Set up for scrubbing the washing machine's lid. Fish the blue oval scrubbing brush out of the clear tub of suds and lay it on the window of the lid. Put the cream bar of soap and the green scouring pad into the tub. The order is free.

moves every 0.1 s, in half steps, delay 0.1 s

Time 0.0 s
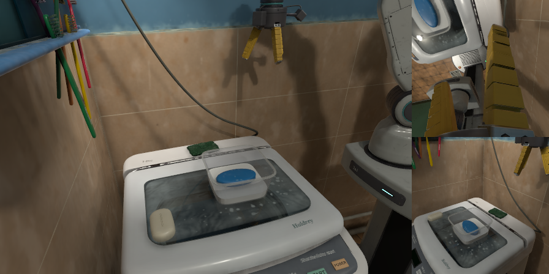C527 R549536451500600500476500597101e610484427

hold
R495508490500506500500
R486520474501514503500
R476534454501522504500
R470546439500528506500
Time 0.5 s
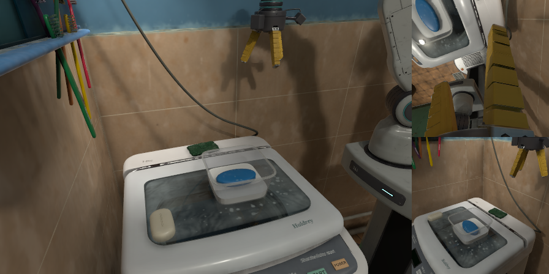C527 R547540446498600500485499599101e610483424

R466550433500532506500
R466550433499534508497
R466552433499534508500
R468550434497534508500
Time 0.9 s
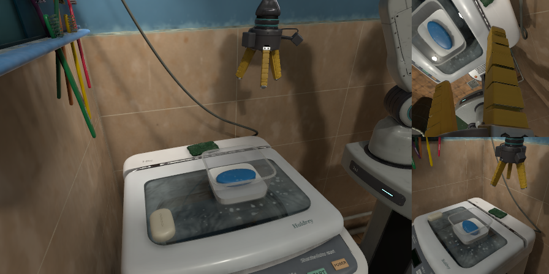C527 R540551432493600501510500599098e609483420

R468550434497534508500
R468550434495534509500
R468552434496534507500
R468554434494534506500
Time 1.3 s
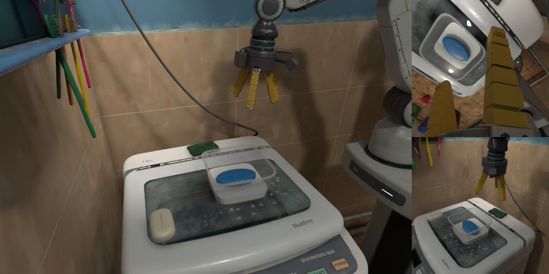C527 R533563418489599500535504593098e604485415

R467556436493534508500
R471560437493532508497
R472568440492532506497
R471574442492532506500
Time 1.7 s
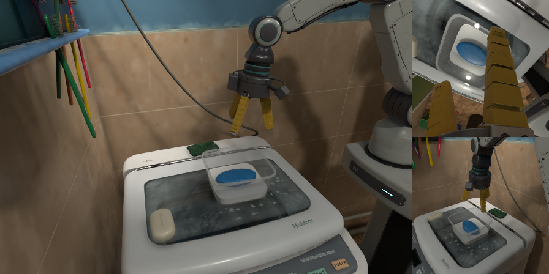C527 R526576404484599499557510581098e597490410

R475570451492528506500
R483558464494520504500
R492538480497510503500
R496516492
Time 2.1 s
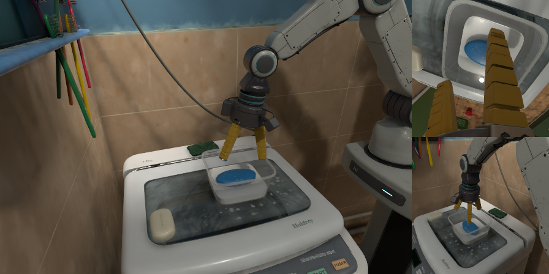C527 R522589396481598497569515571095e590495406

R501502498
R500498500500500500500
hold
hold
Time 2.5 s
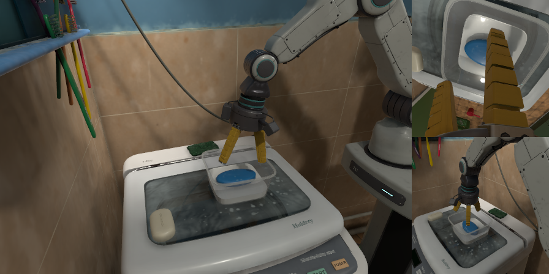C527 R522589396481598497569515571095e590495406

R499512502
R499534504
R498554506
R499568504
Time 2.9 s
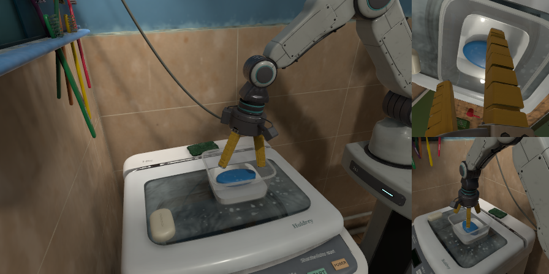C527 R522596396481598497569515571095e587497406

R499564504
R501552503500500500467
R501538503
R500530500
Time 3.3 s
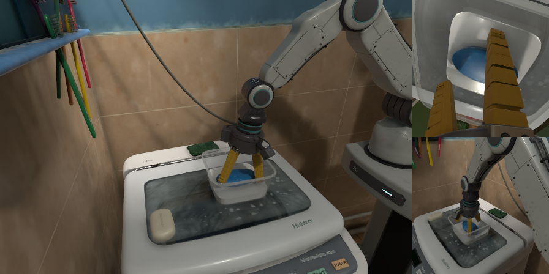C527 R522607397482598497569515571095e581502405

R500520500
hold
hold
hold
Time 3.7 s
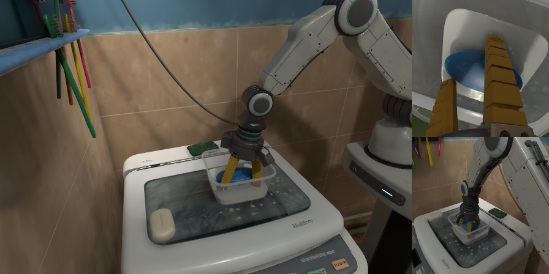C527 R522610397481598497569515571079e580504405

hold
R499486502
R499470502
R499452502
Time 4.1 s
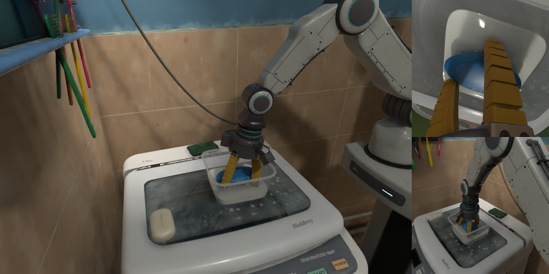C527 R522607397481598497569515571077e582502405

R500440500
R496426501
R489420501
R477436499
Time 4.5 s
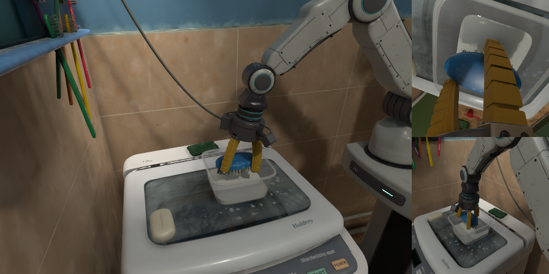C527 R521592397481598497569515571077e588496406

R470460496499500502500
R478482497
hold
hold
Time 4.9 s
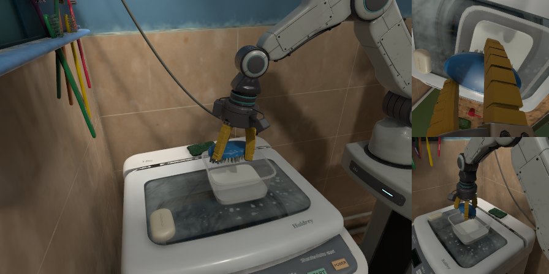C527 R517586396481598497569516571077e587497406

hold
hold
hold
hold
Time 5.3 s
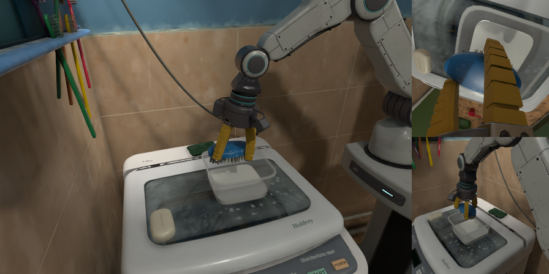C527 R517586396480598497569516571077e587497406

hold
hold
hold
hold
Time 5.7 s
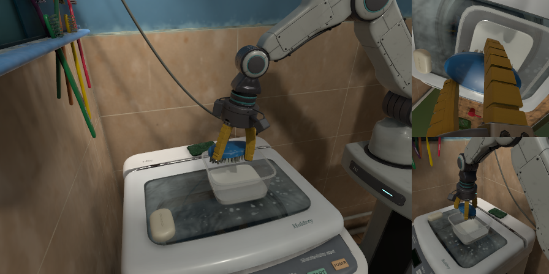C527 R517586396480598497569516571077e587497406

hold
hold
hold
hold
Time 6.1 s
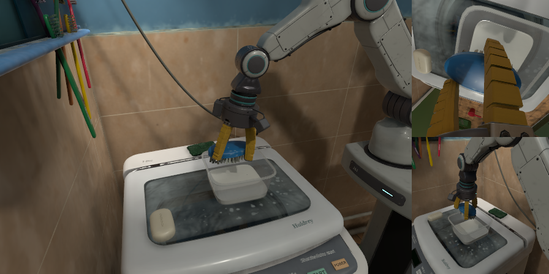C527 R517586396480598497569516571077e587497406

hold
hold
R475492498
R449484495
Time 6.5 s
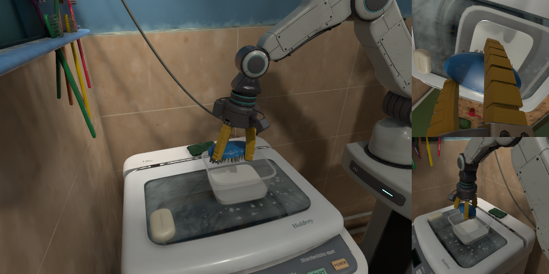C527 R513585395480598497569516571077e586498406

R425488491500500500500
R409494488499500502500
R415500488499500504500
R430502489
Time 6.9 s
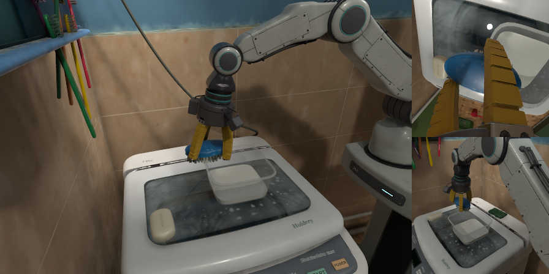C527 R497584393481598497569516571077e574511404

R439500492
R441506492499500504500
R445526494499500508500
R448544493499500510500
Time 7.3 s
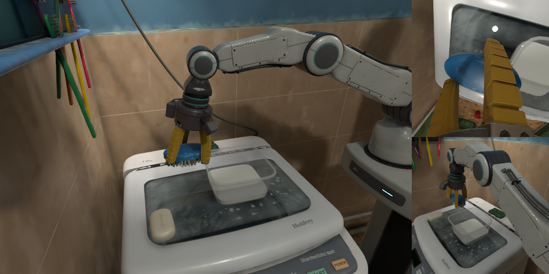C527 R484589391477597497568518571077e564528403

R456560493
R476580496500500500500
R494584500
R499568502501500498500
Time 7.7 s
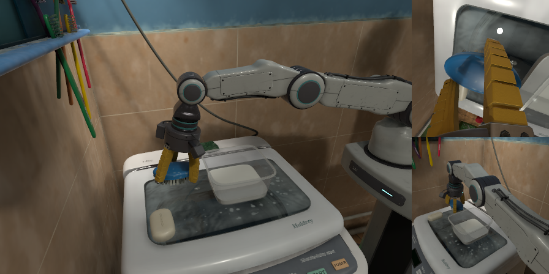C527 R479603390477597497568519571077e559545402

R501548503
R501538503501500498500
R500524500500500500518
hold
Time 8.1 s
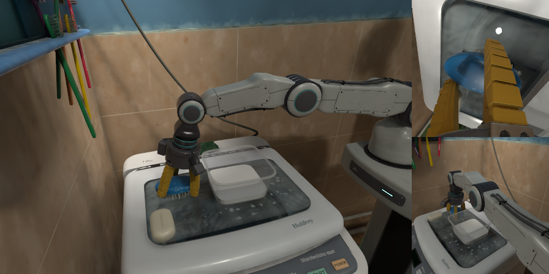C527 R479612390478597497568518571077e558549402

hold
hold
hold
R501498503
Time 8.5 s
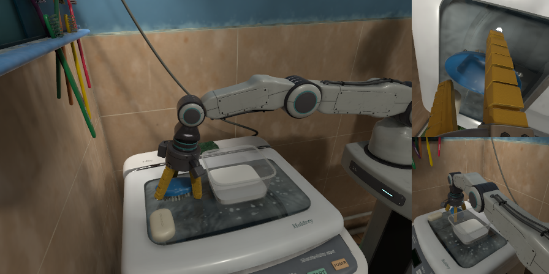C527 R479612390478597497568518571097e558549402

hold
hold
hold
hold
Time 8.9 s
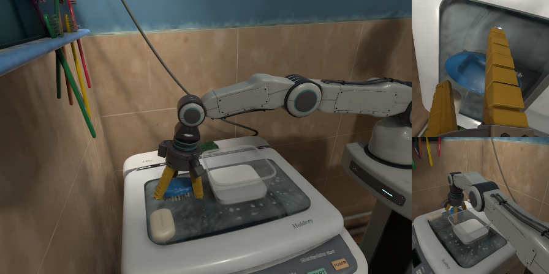C527 R479612390478597497568518571097e559549402

hold
hold
R501498503
hold
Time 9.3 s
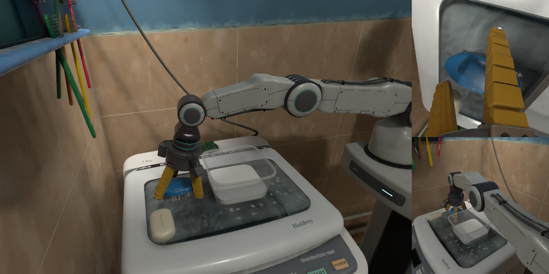C527 R479612390478597497568518571097e559548402

hold
hold
hold
hold
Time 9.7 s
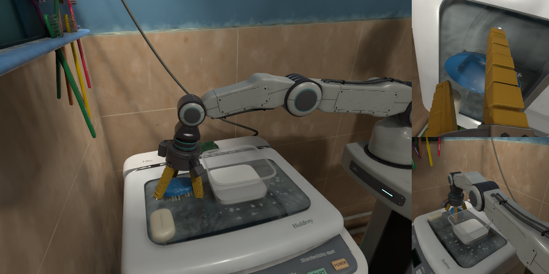C527 R479612390478597497568518571097e559548402

hold
hold
hold
hold
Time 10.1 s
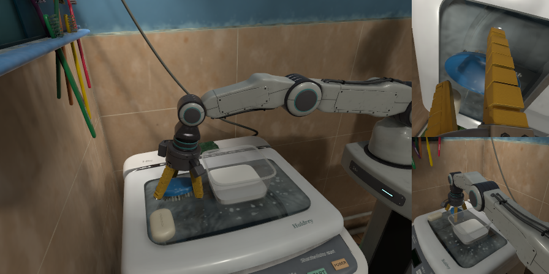C527 R479612390478597497568518571097e559548402

hold
hold
hold
R502478501
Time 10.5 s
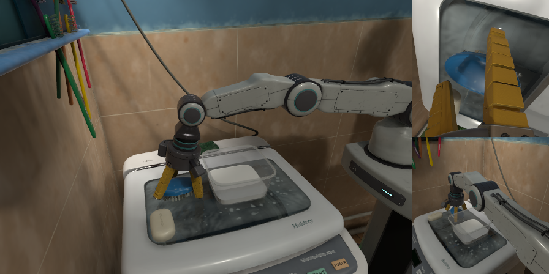C527 R479612390478597497568518571097e559548402

R502454501499500502504
R501428498499498504500
R501418490501496504500
R504424463500486506500
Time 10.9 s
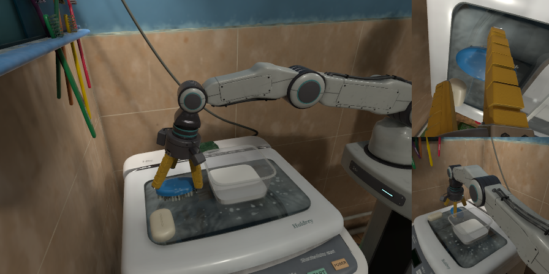C527 R479599389475597496567520572101e560542402

R506442434501476511500
R506468420501472515500
R506486415500470517500
R507496413500470519500
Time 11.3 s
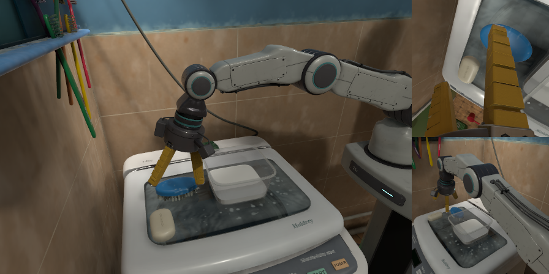C527 R480591373467594492549525584101e565531395

R506498415500472519500
R506498428500476517500
R504498444500480513500
R503498467
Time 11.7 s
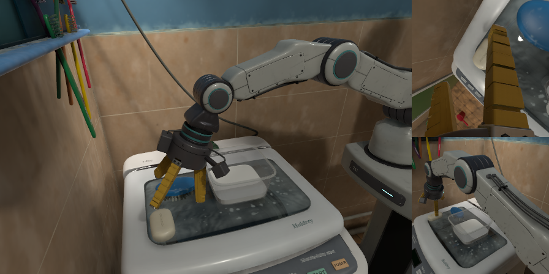C527 R481591358458589485530529591101e569526389

hold
R500500500499500502500
hold
R502498501500500500500
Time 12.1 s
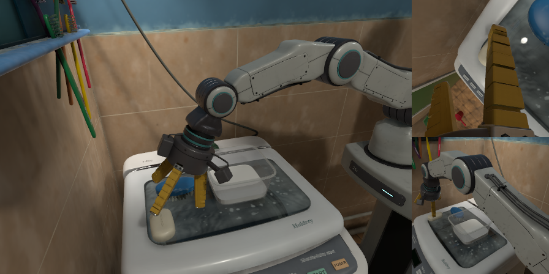C527 R481591356457589485528530591101e569526388

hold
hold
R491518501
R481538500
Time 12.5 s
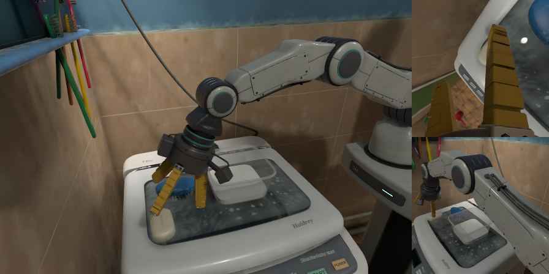C527 R480592356457589485528529591101e568527388

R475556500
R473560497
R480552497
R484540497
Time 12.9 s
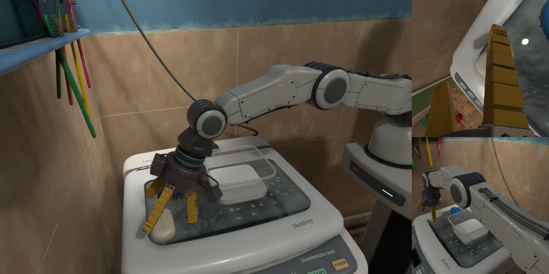C527 R475604355457589485528529591101e564542386

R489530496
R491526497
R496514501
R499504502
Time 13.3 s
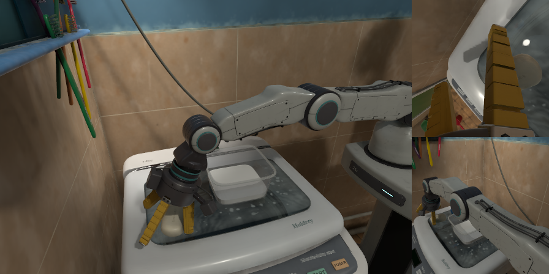C527 R473609354457589485528529591101e562551386

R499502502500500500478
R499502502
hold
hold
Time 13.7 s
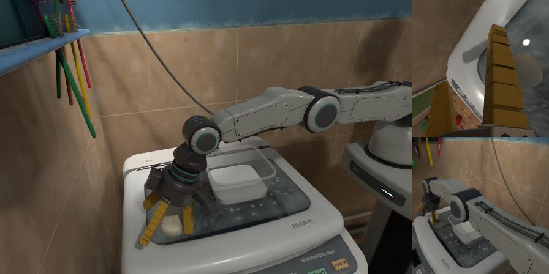C527 R474609354458589485529529591098e562552386

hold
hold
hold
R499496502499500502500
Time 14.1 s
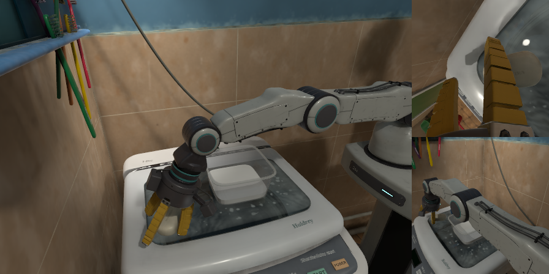C527 R473610354457589485528529591080e562552386

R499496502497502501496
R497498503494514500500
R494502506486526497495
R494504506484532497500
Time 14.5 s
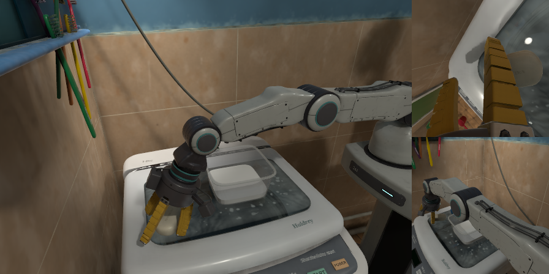C527 R473610355456589485538533586076e562551386

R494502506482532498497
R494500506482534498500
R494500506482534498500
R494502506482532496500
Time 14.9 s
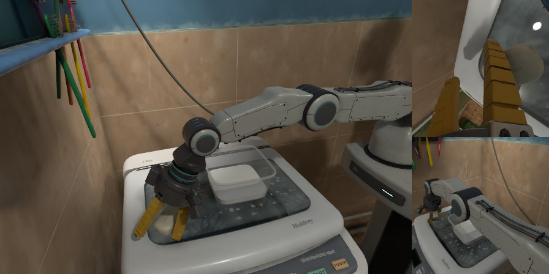C527 R471610356454587484560544567074e562551387

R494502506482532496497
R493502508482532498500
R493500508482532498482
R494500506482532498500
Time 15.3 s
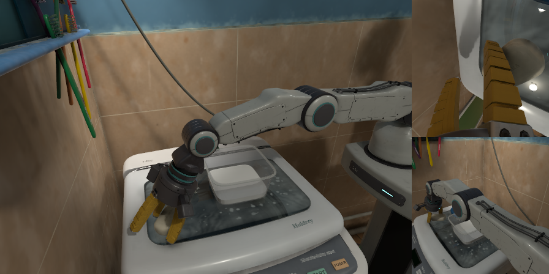C527 R469611357452586484573549547069e562551387

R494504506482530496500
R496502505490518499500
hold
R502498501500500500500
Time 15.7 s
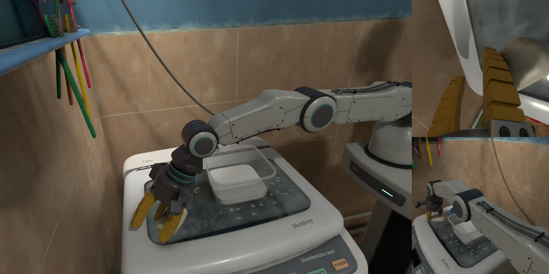C527 R469611357451586484580551532056e561552388

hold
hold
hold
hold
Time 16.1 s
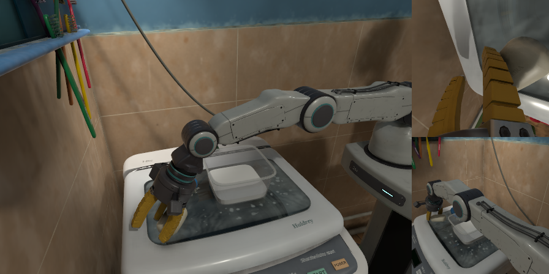C527 R469611357451586484580551532056e561552388

R501478503500500500540
R505454504500500500540
R511430506500498500540
R518422508503496497540
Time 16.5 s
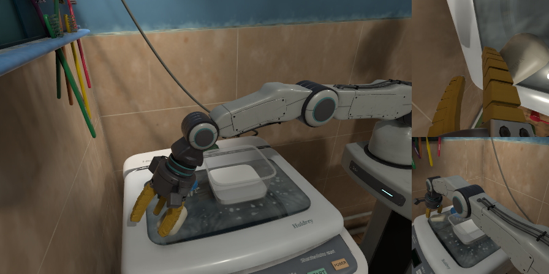C527 R470600358451586484580551533067e562545388

R533434514509490492538
R546458520512484489500
R546480520512484489500
R537494517510488491500
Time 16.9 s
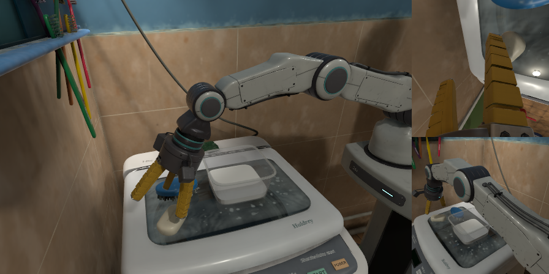C527 R478593361458590486579544544096e566531390

R519500511504494493500
hold
hold
hold
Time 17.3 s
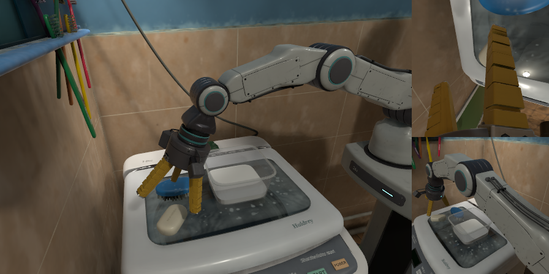C527 R480593362461591488579540547101e567529390

R494516500502494501500
R484536497505488504500
R480552495505486504500
R479556495505486504500
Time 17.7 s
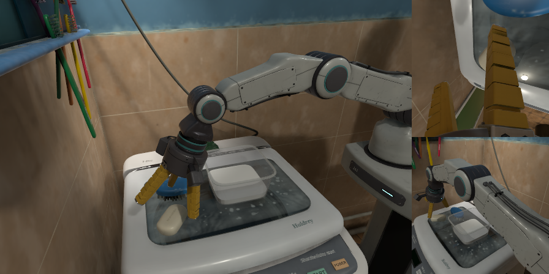C527 R477599361460591487575540553101e564536389

R482550496506488502500
R488540498504490501500
R492530499503492503500
R494524500501494503500
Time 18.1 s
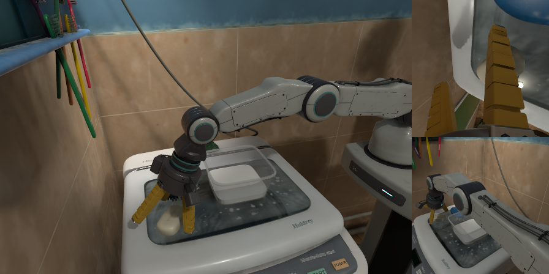C527 R474609360460591487570539560101e562548388

R496512501
hold
R500498500500500500500
R502500501500500500478
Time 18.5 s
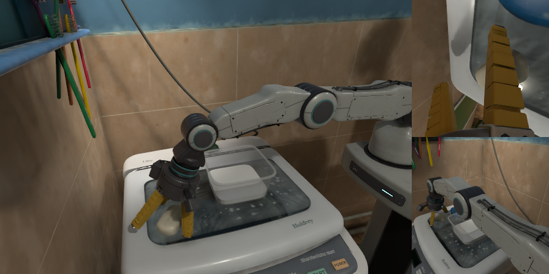C527 R474611360460591487569539561101e561551388

hold
hold
hold
hold
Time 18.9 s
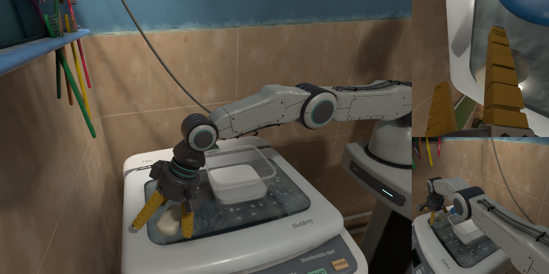C527 R474611360460591487569539561093e561550388

hold
hold
hold
R501498503500502500495
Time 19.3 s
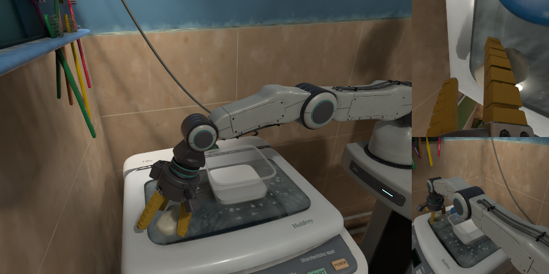C527 R474611360460591487569539561080e561550388

R501500504496510499500
R499502508491520497493
R499504508489526496500
R499502508489526496500
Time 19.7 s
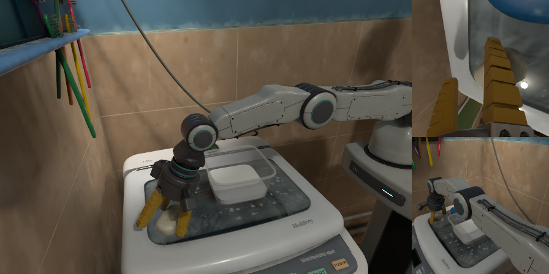C527 R474611361460591488577541550077e561551389

R501502509489526496478
R502504507489524496500
R501502504494516498500
hold
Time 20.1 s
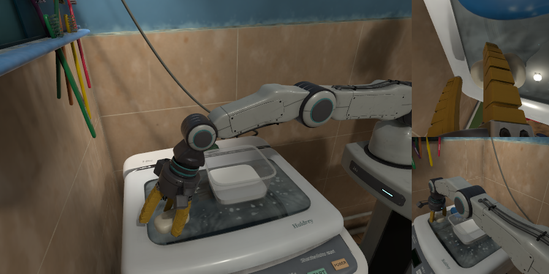C527 R474612362460591488585542534065e561550389

hold
R499502502500500500500
hold
hold
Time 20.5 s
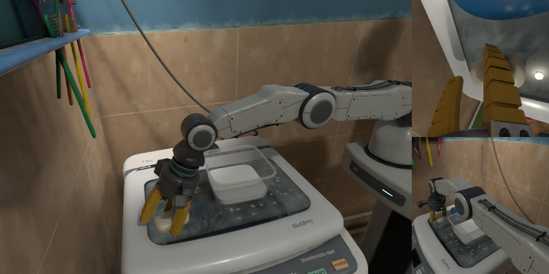C527 R474612362460591488585541533064e561551389

hold
hold
hold
hold
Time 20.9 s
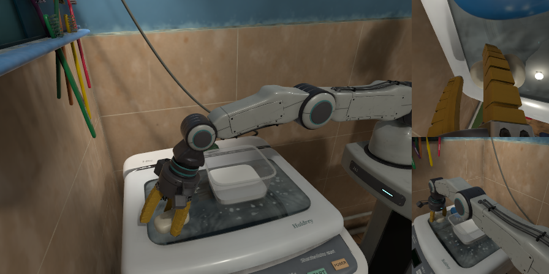C527 R474612362460591488585541533064e561551389

R505484504
R511466506
R516442508
R525428508
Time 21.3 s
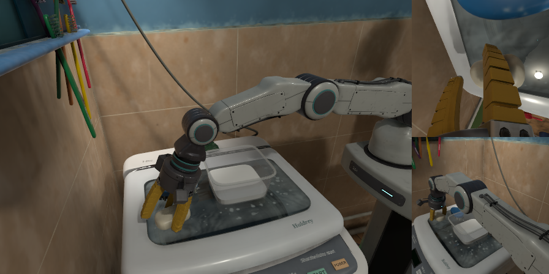C527 R475606363460591488585542533063e563541390

R531414513
R537410517503498499500
R541428523503494499500
R540454524504494499500
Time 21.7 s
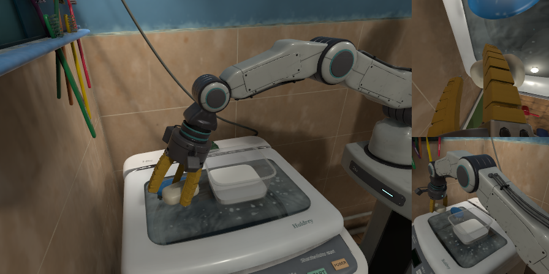C527 R484587367460591488584541536063e570522392

R526480517503496499500
hold
R501500504
hold
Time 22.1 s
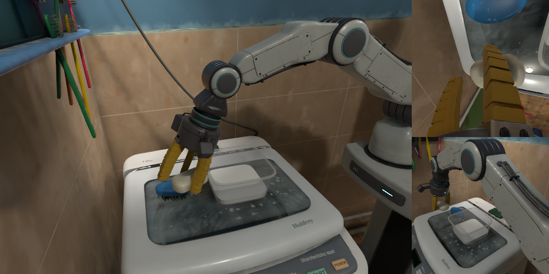C527 R486586368461591489584541537063e572517394

hold
R500498500
hold
hold
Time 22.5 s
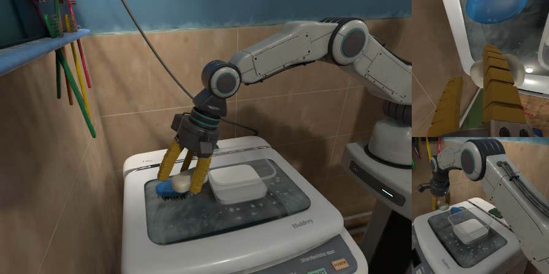C527 R486586368461591489583541537063e572517393

hold
hold
hold
hold
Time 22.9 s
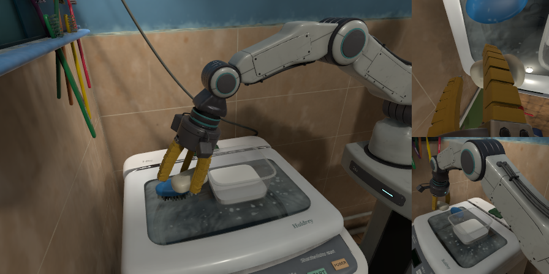C527 R486586368461591489583541537063e572517393

hold
hold
hold
hold
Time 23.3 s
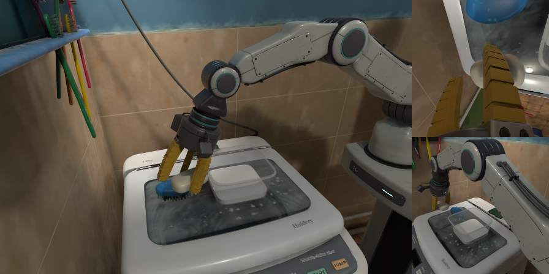C527 R486586368461591489583541537063e572517393

hold
hold
hold
hold
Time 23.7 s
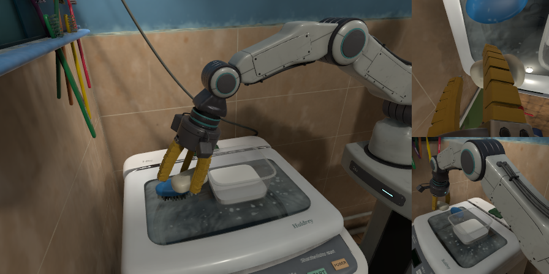C527 R486586368461591489583541537063e572517393

hold
hold
hold
hold
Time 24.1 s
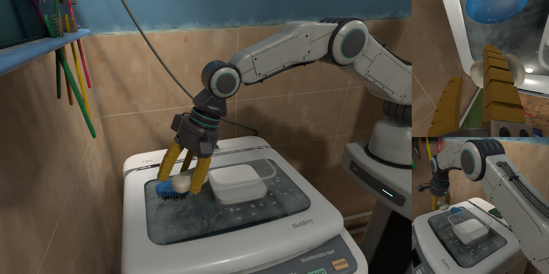C527 R486586368461591489583541537063e572517393

hold
R519498517502494501500
R540496533506490500500
R560494546508486501500
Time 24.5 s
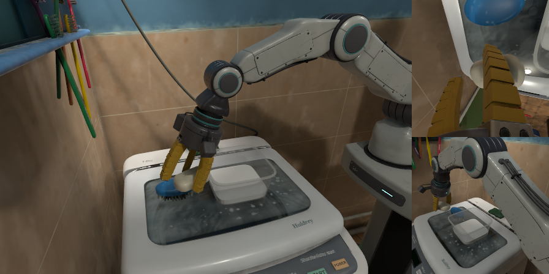C527 R490586371461591489582540541063e575512395

R574498555511482499500
R580500562511482498500
R582500564511482498500
R582500564511482498500
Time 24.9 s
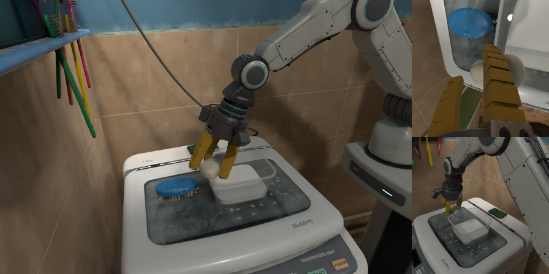C527 R506586383462592491575537555063e587498401

R578506563511484498500
R567528557510486497500
R553552548510488497500
R526570530505492498500
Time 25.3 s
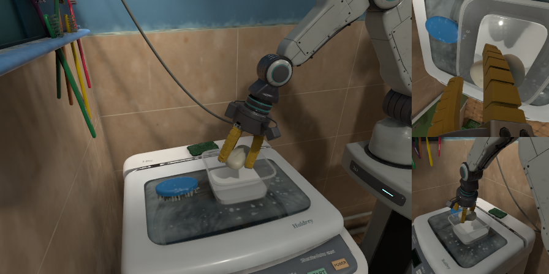C527 R522593395463593494568531566063e593492406

R502576513
R492566504
R494548500500500500500
R496532501
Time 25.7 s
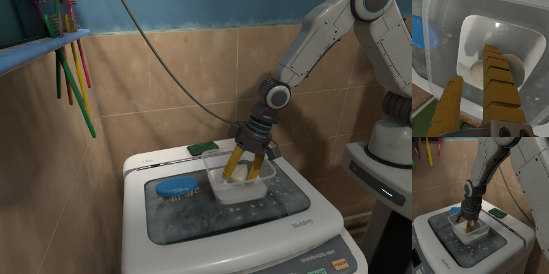C527 R521605396464593495568530567063e586498406

R496526501500500500519
R497514501
hold
hold
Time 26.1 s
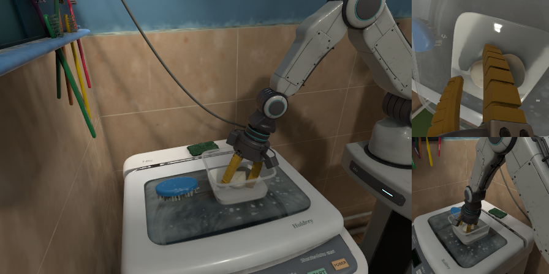C527 R520609396464593495568530567073e583500405

hold
hold
R500500500
hold
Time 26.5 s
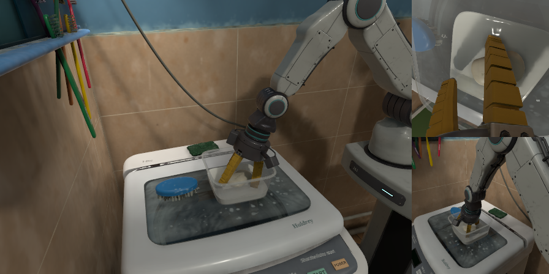C527 R520609396464593495568530567084e583500405

hold
hold
hold
hold
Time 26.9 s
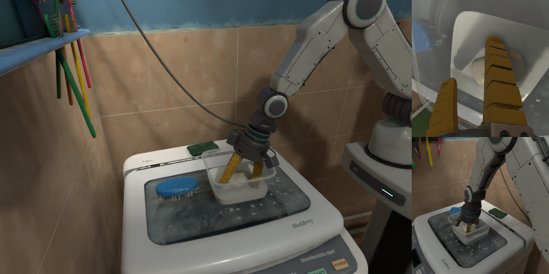C527 R520609396464593495568530567084e583500405

R499502502
hold
hold
hold
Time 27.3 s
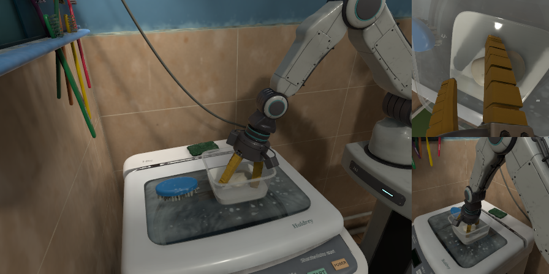C527 R520609396464593495568530567084e583500405

R502478501
R506454502
R509430505500498500500
R508418513503496499500
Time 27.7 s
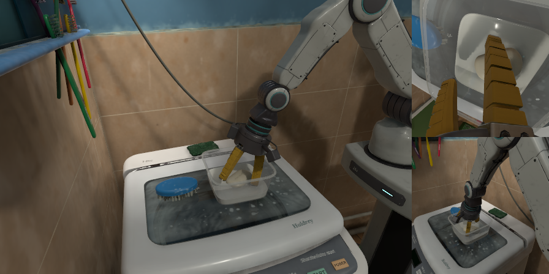C527 R521600396464593495568530567084e589496406

R496426537508488494500
R481446561513480487514
R470472574516474484500
R468490580514472484500
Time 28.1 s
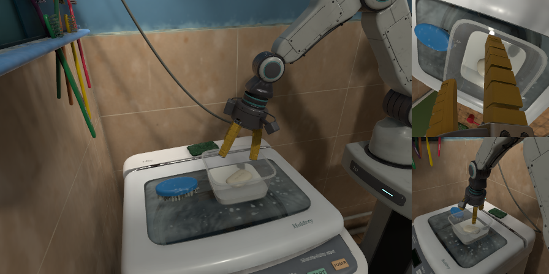C527 R518588407471596498560519578084e591493411

R468500582512470483500
R468500582510470482500
R466502579508470484500
R467502577505470485500
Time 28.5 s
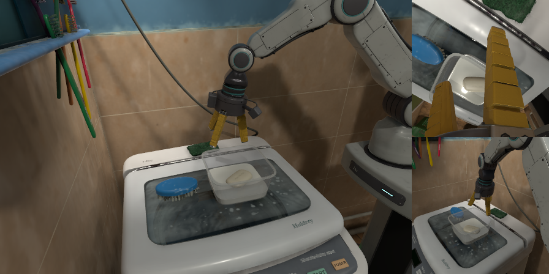C527 R510588426485599501539505592098e582501418

R470502576505468485500
R470504576503468484500
R468518574501468485500
R470534568498470487500
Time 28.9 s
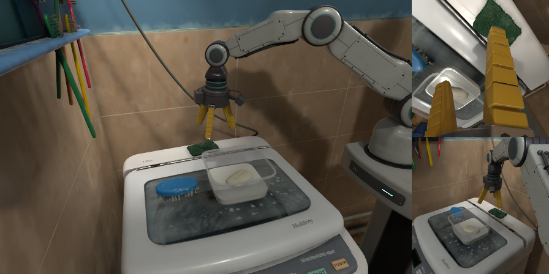C527 R505589440495600501519500598098e571516427

R480548546499480491500
R490552522499490496500
R498532506
R499510502
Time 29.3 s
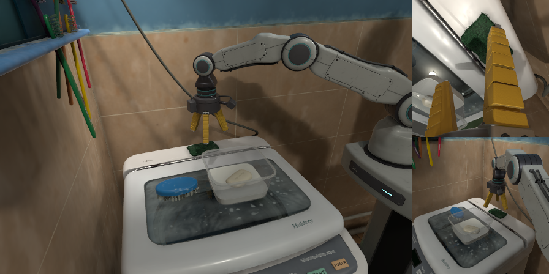C527 R502599446501600500509500600098e566528432

hold
R500500500
R500502500
R497514509500502500500
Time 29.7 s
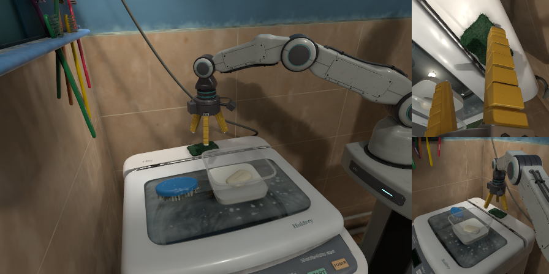C527 R502599447500600500510500600098e566528432

R494530523500504500500
R493544533500506500500
R492548535500506500500
R493544525
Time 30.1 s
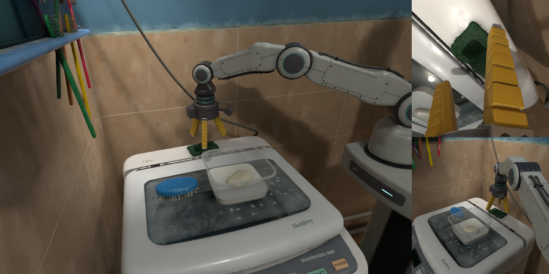C527 R500609453501600500514500599098e563537435

R495538513499502502475
R499530504
R502526501
R500514500
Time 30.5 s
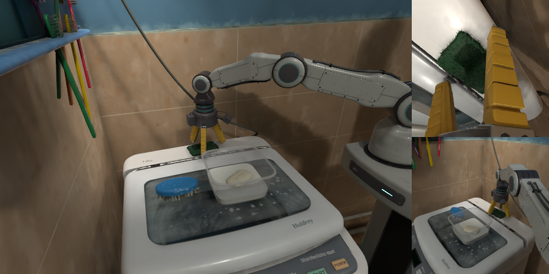C527 R500615454500600500514500599098e562541436

R500504500500500500500
hold
hold
hold
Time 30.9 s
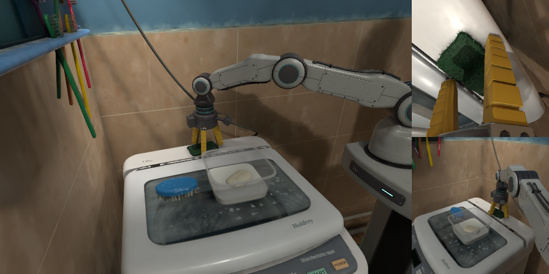C527 R500615454500600500514500599078e562541436

hold
hold
R501506503500500500496
R502504501
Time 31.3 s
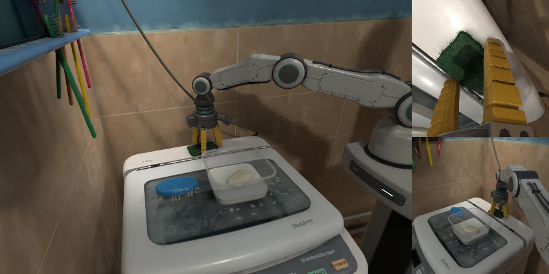C527 R500615454500600500514500599076e562541436

R504490495
R507472486500498500500
R508446471500494500500
R511428462500492500500
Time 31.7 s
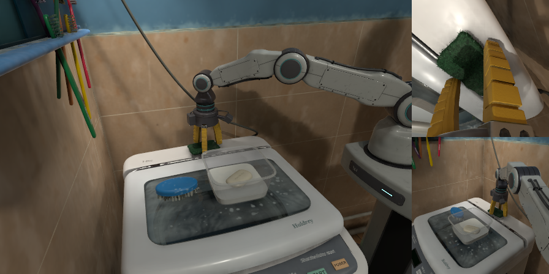C527 R501607450500600500511500599073e564535434

R511430462500494500500
R507460479
hold
hold
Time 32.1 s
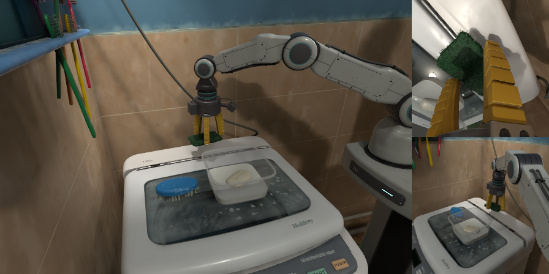C527 R502600446500600500510500600073e566527431

R500500500
hold
R501492498
R503470497500498500500
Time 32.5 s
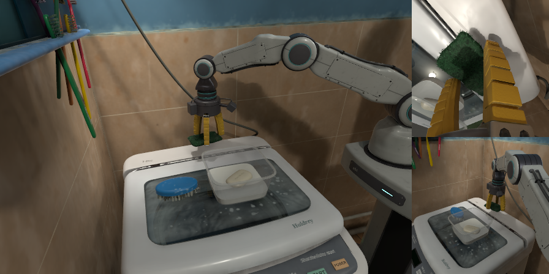C527 R502599446500600500510500600073e566527431

R508446488500494500500
R521440457500484500500
R536452428500472500500
R545472412500466500500
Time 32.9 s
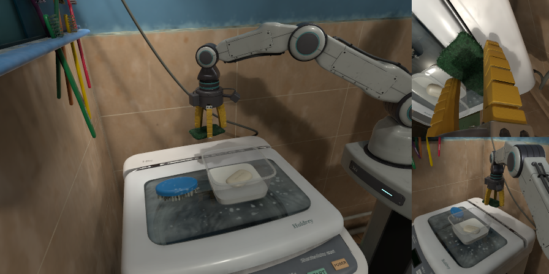C527 R506588437500600500498500600073e571516426

R548490411500464500500
R546498410500462500500
R543500411501462498500
R543506413501462498500
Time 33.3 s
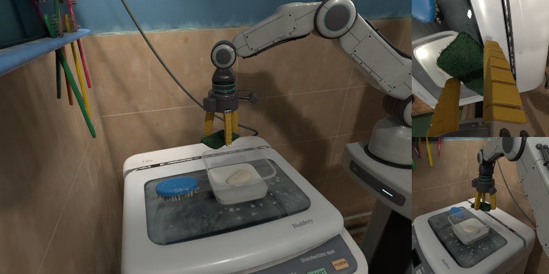C527 R516587417500600500470500595073e579504416

R540520421500464500500
R532546437500470500500
R523568457501480498500
R511568481501490498500
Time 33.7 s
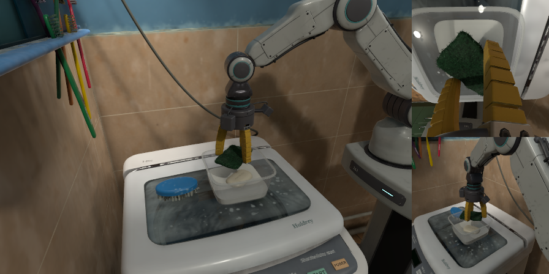C527 R523596403500600500450500586073e581503408

R503554497
R499542502
R499532502500502500514
hold
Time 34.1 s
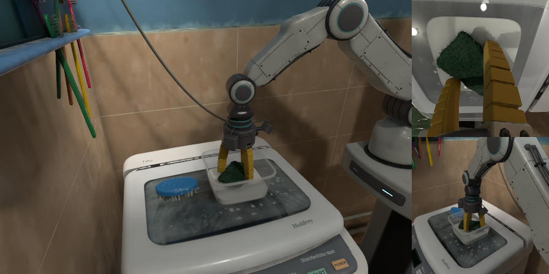C527 R523606403501600500449500586073e577507408

R499504502
hold
R502500501
hold
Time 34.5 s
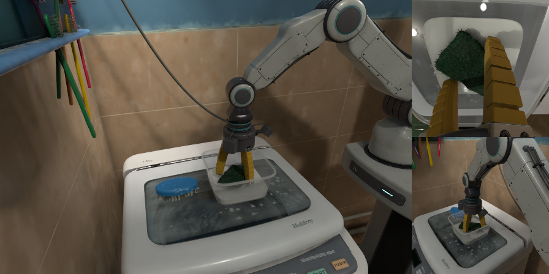C527 R523607403500600500449500586087e577507408

hold
hold
R499480502
R499458502
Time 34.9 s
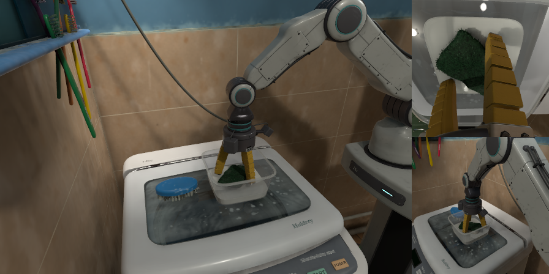C527 R523605403500600500449500586087e577506408

R499436502
R502420501500500500513
R504410501
R510408501
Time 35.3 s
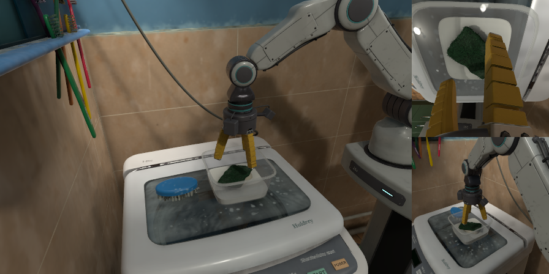C527 R524589403500600500449500586087e584500408

R528412503
R547420506
R549438506
R539458505
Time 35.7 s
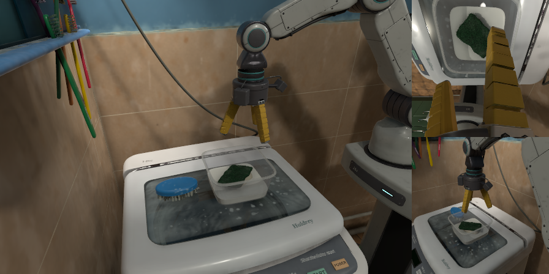C527 R532572403500600500449500586100e595491409

R522480503
hold
hold
R497500501
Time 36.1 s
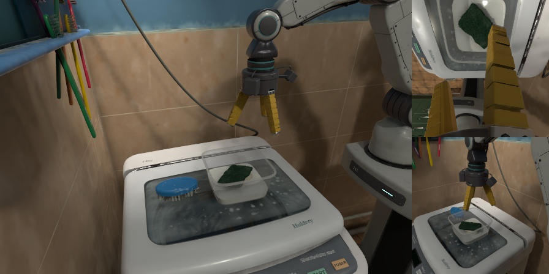C527 R535569404500600500449500586100e598489410

hold
hold
hold
hold
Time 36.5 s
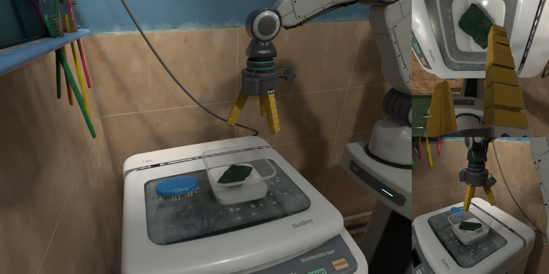C527 R535569404500600500449500586100e598489410

hold
hold
hold
hold
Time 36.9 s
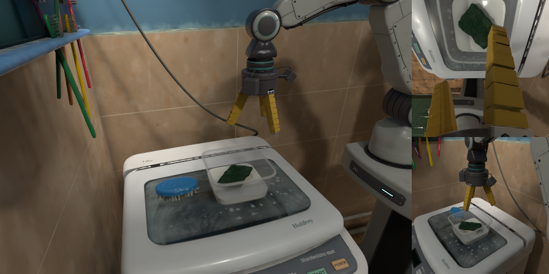C527 R535569404500600500449500586100e598489410

hold
hold
hold
hold
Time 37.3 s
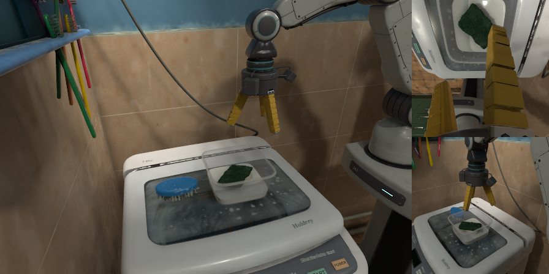C527 R535569404500600500449500586100e598489410

done
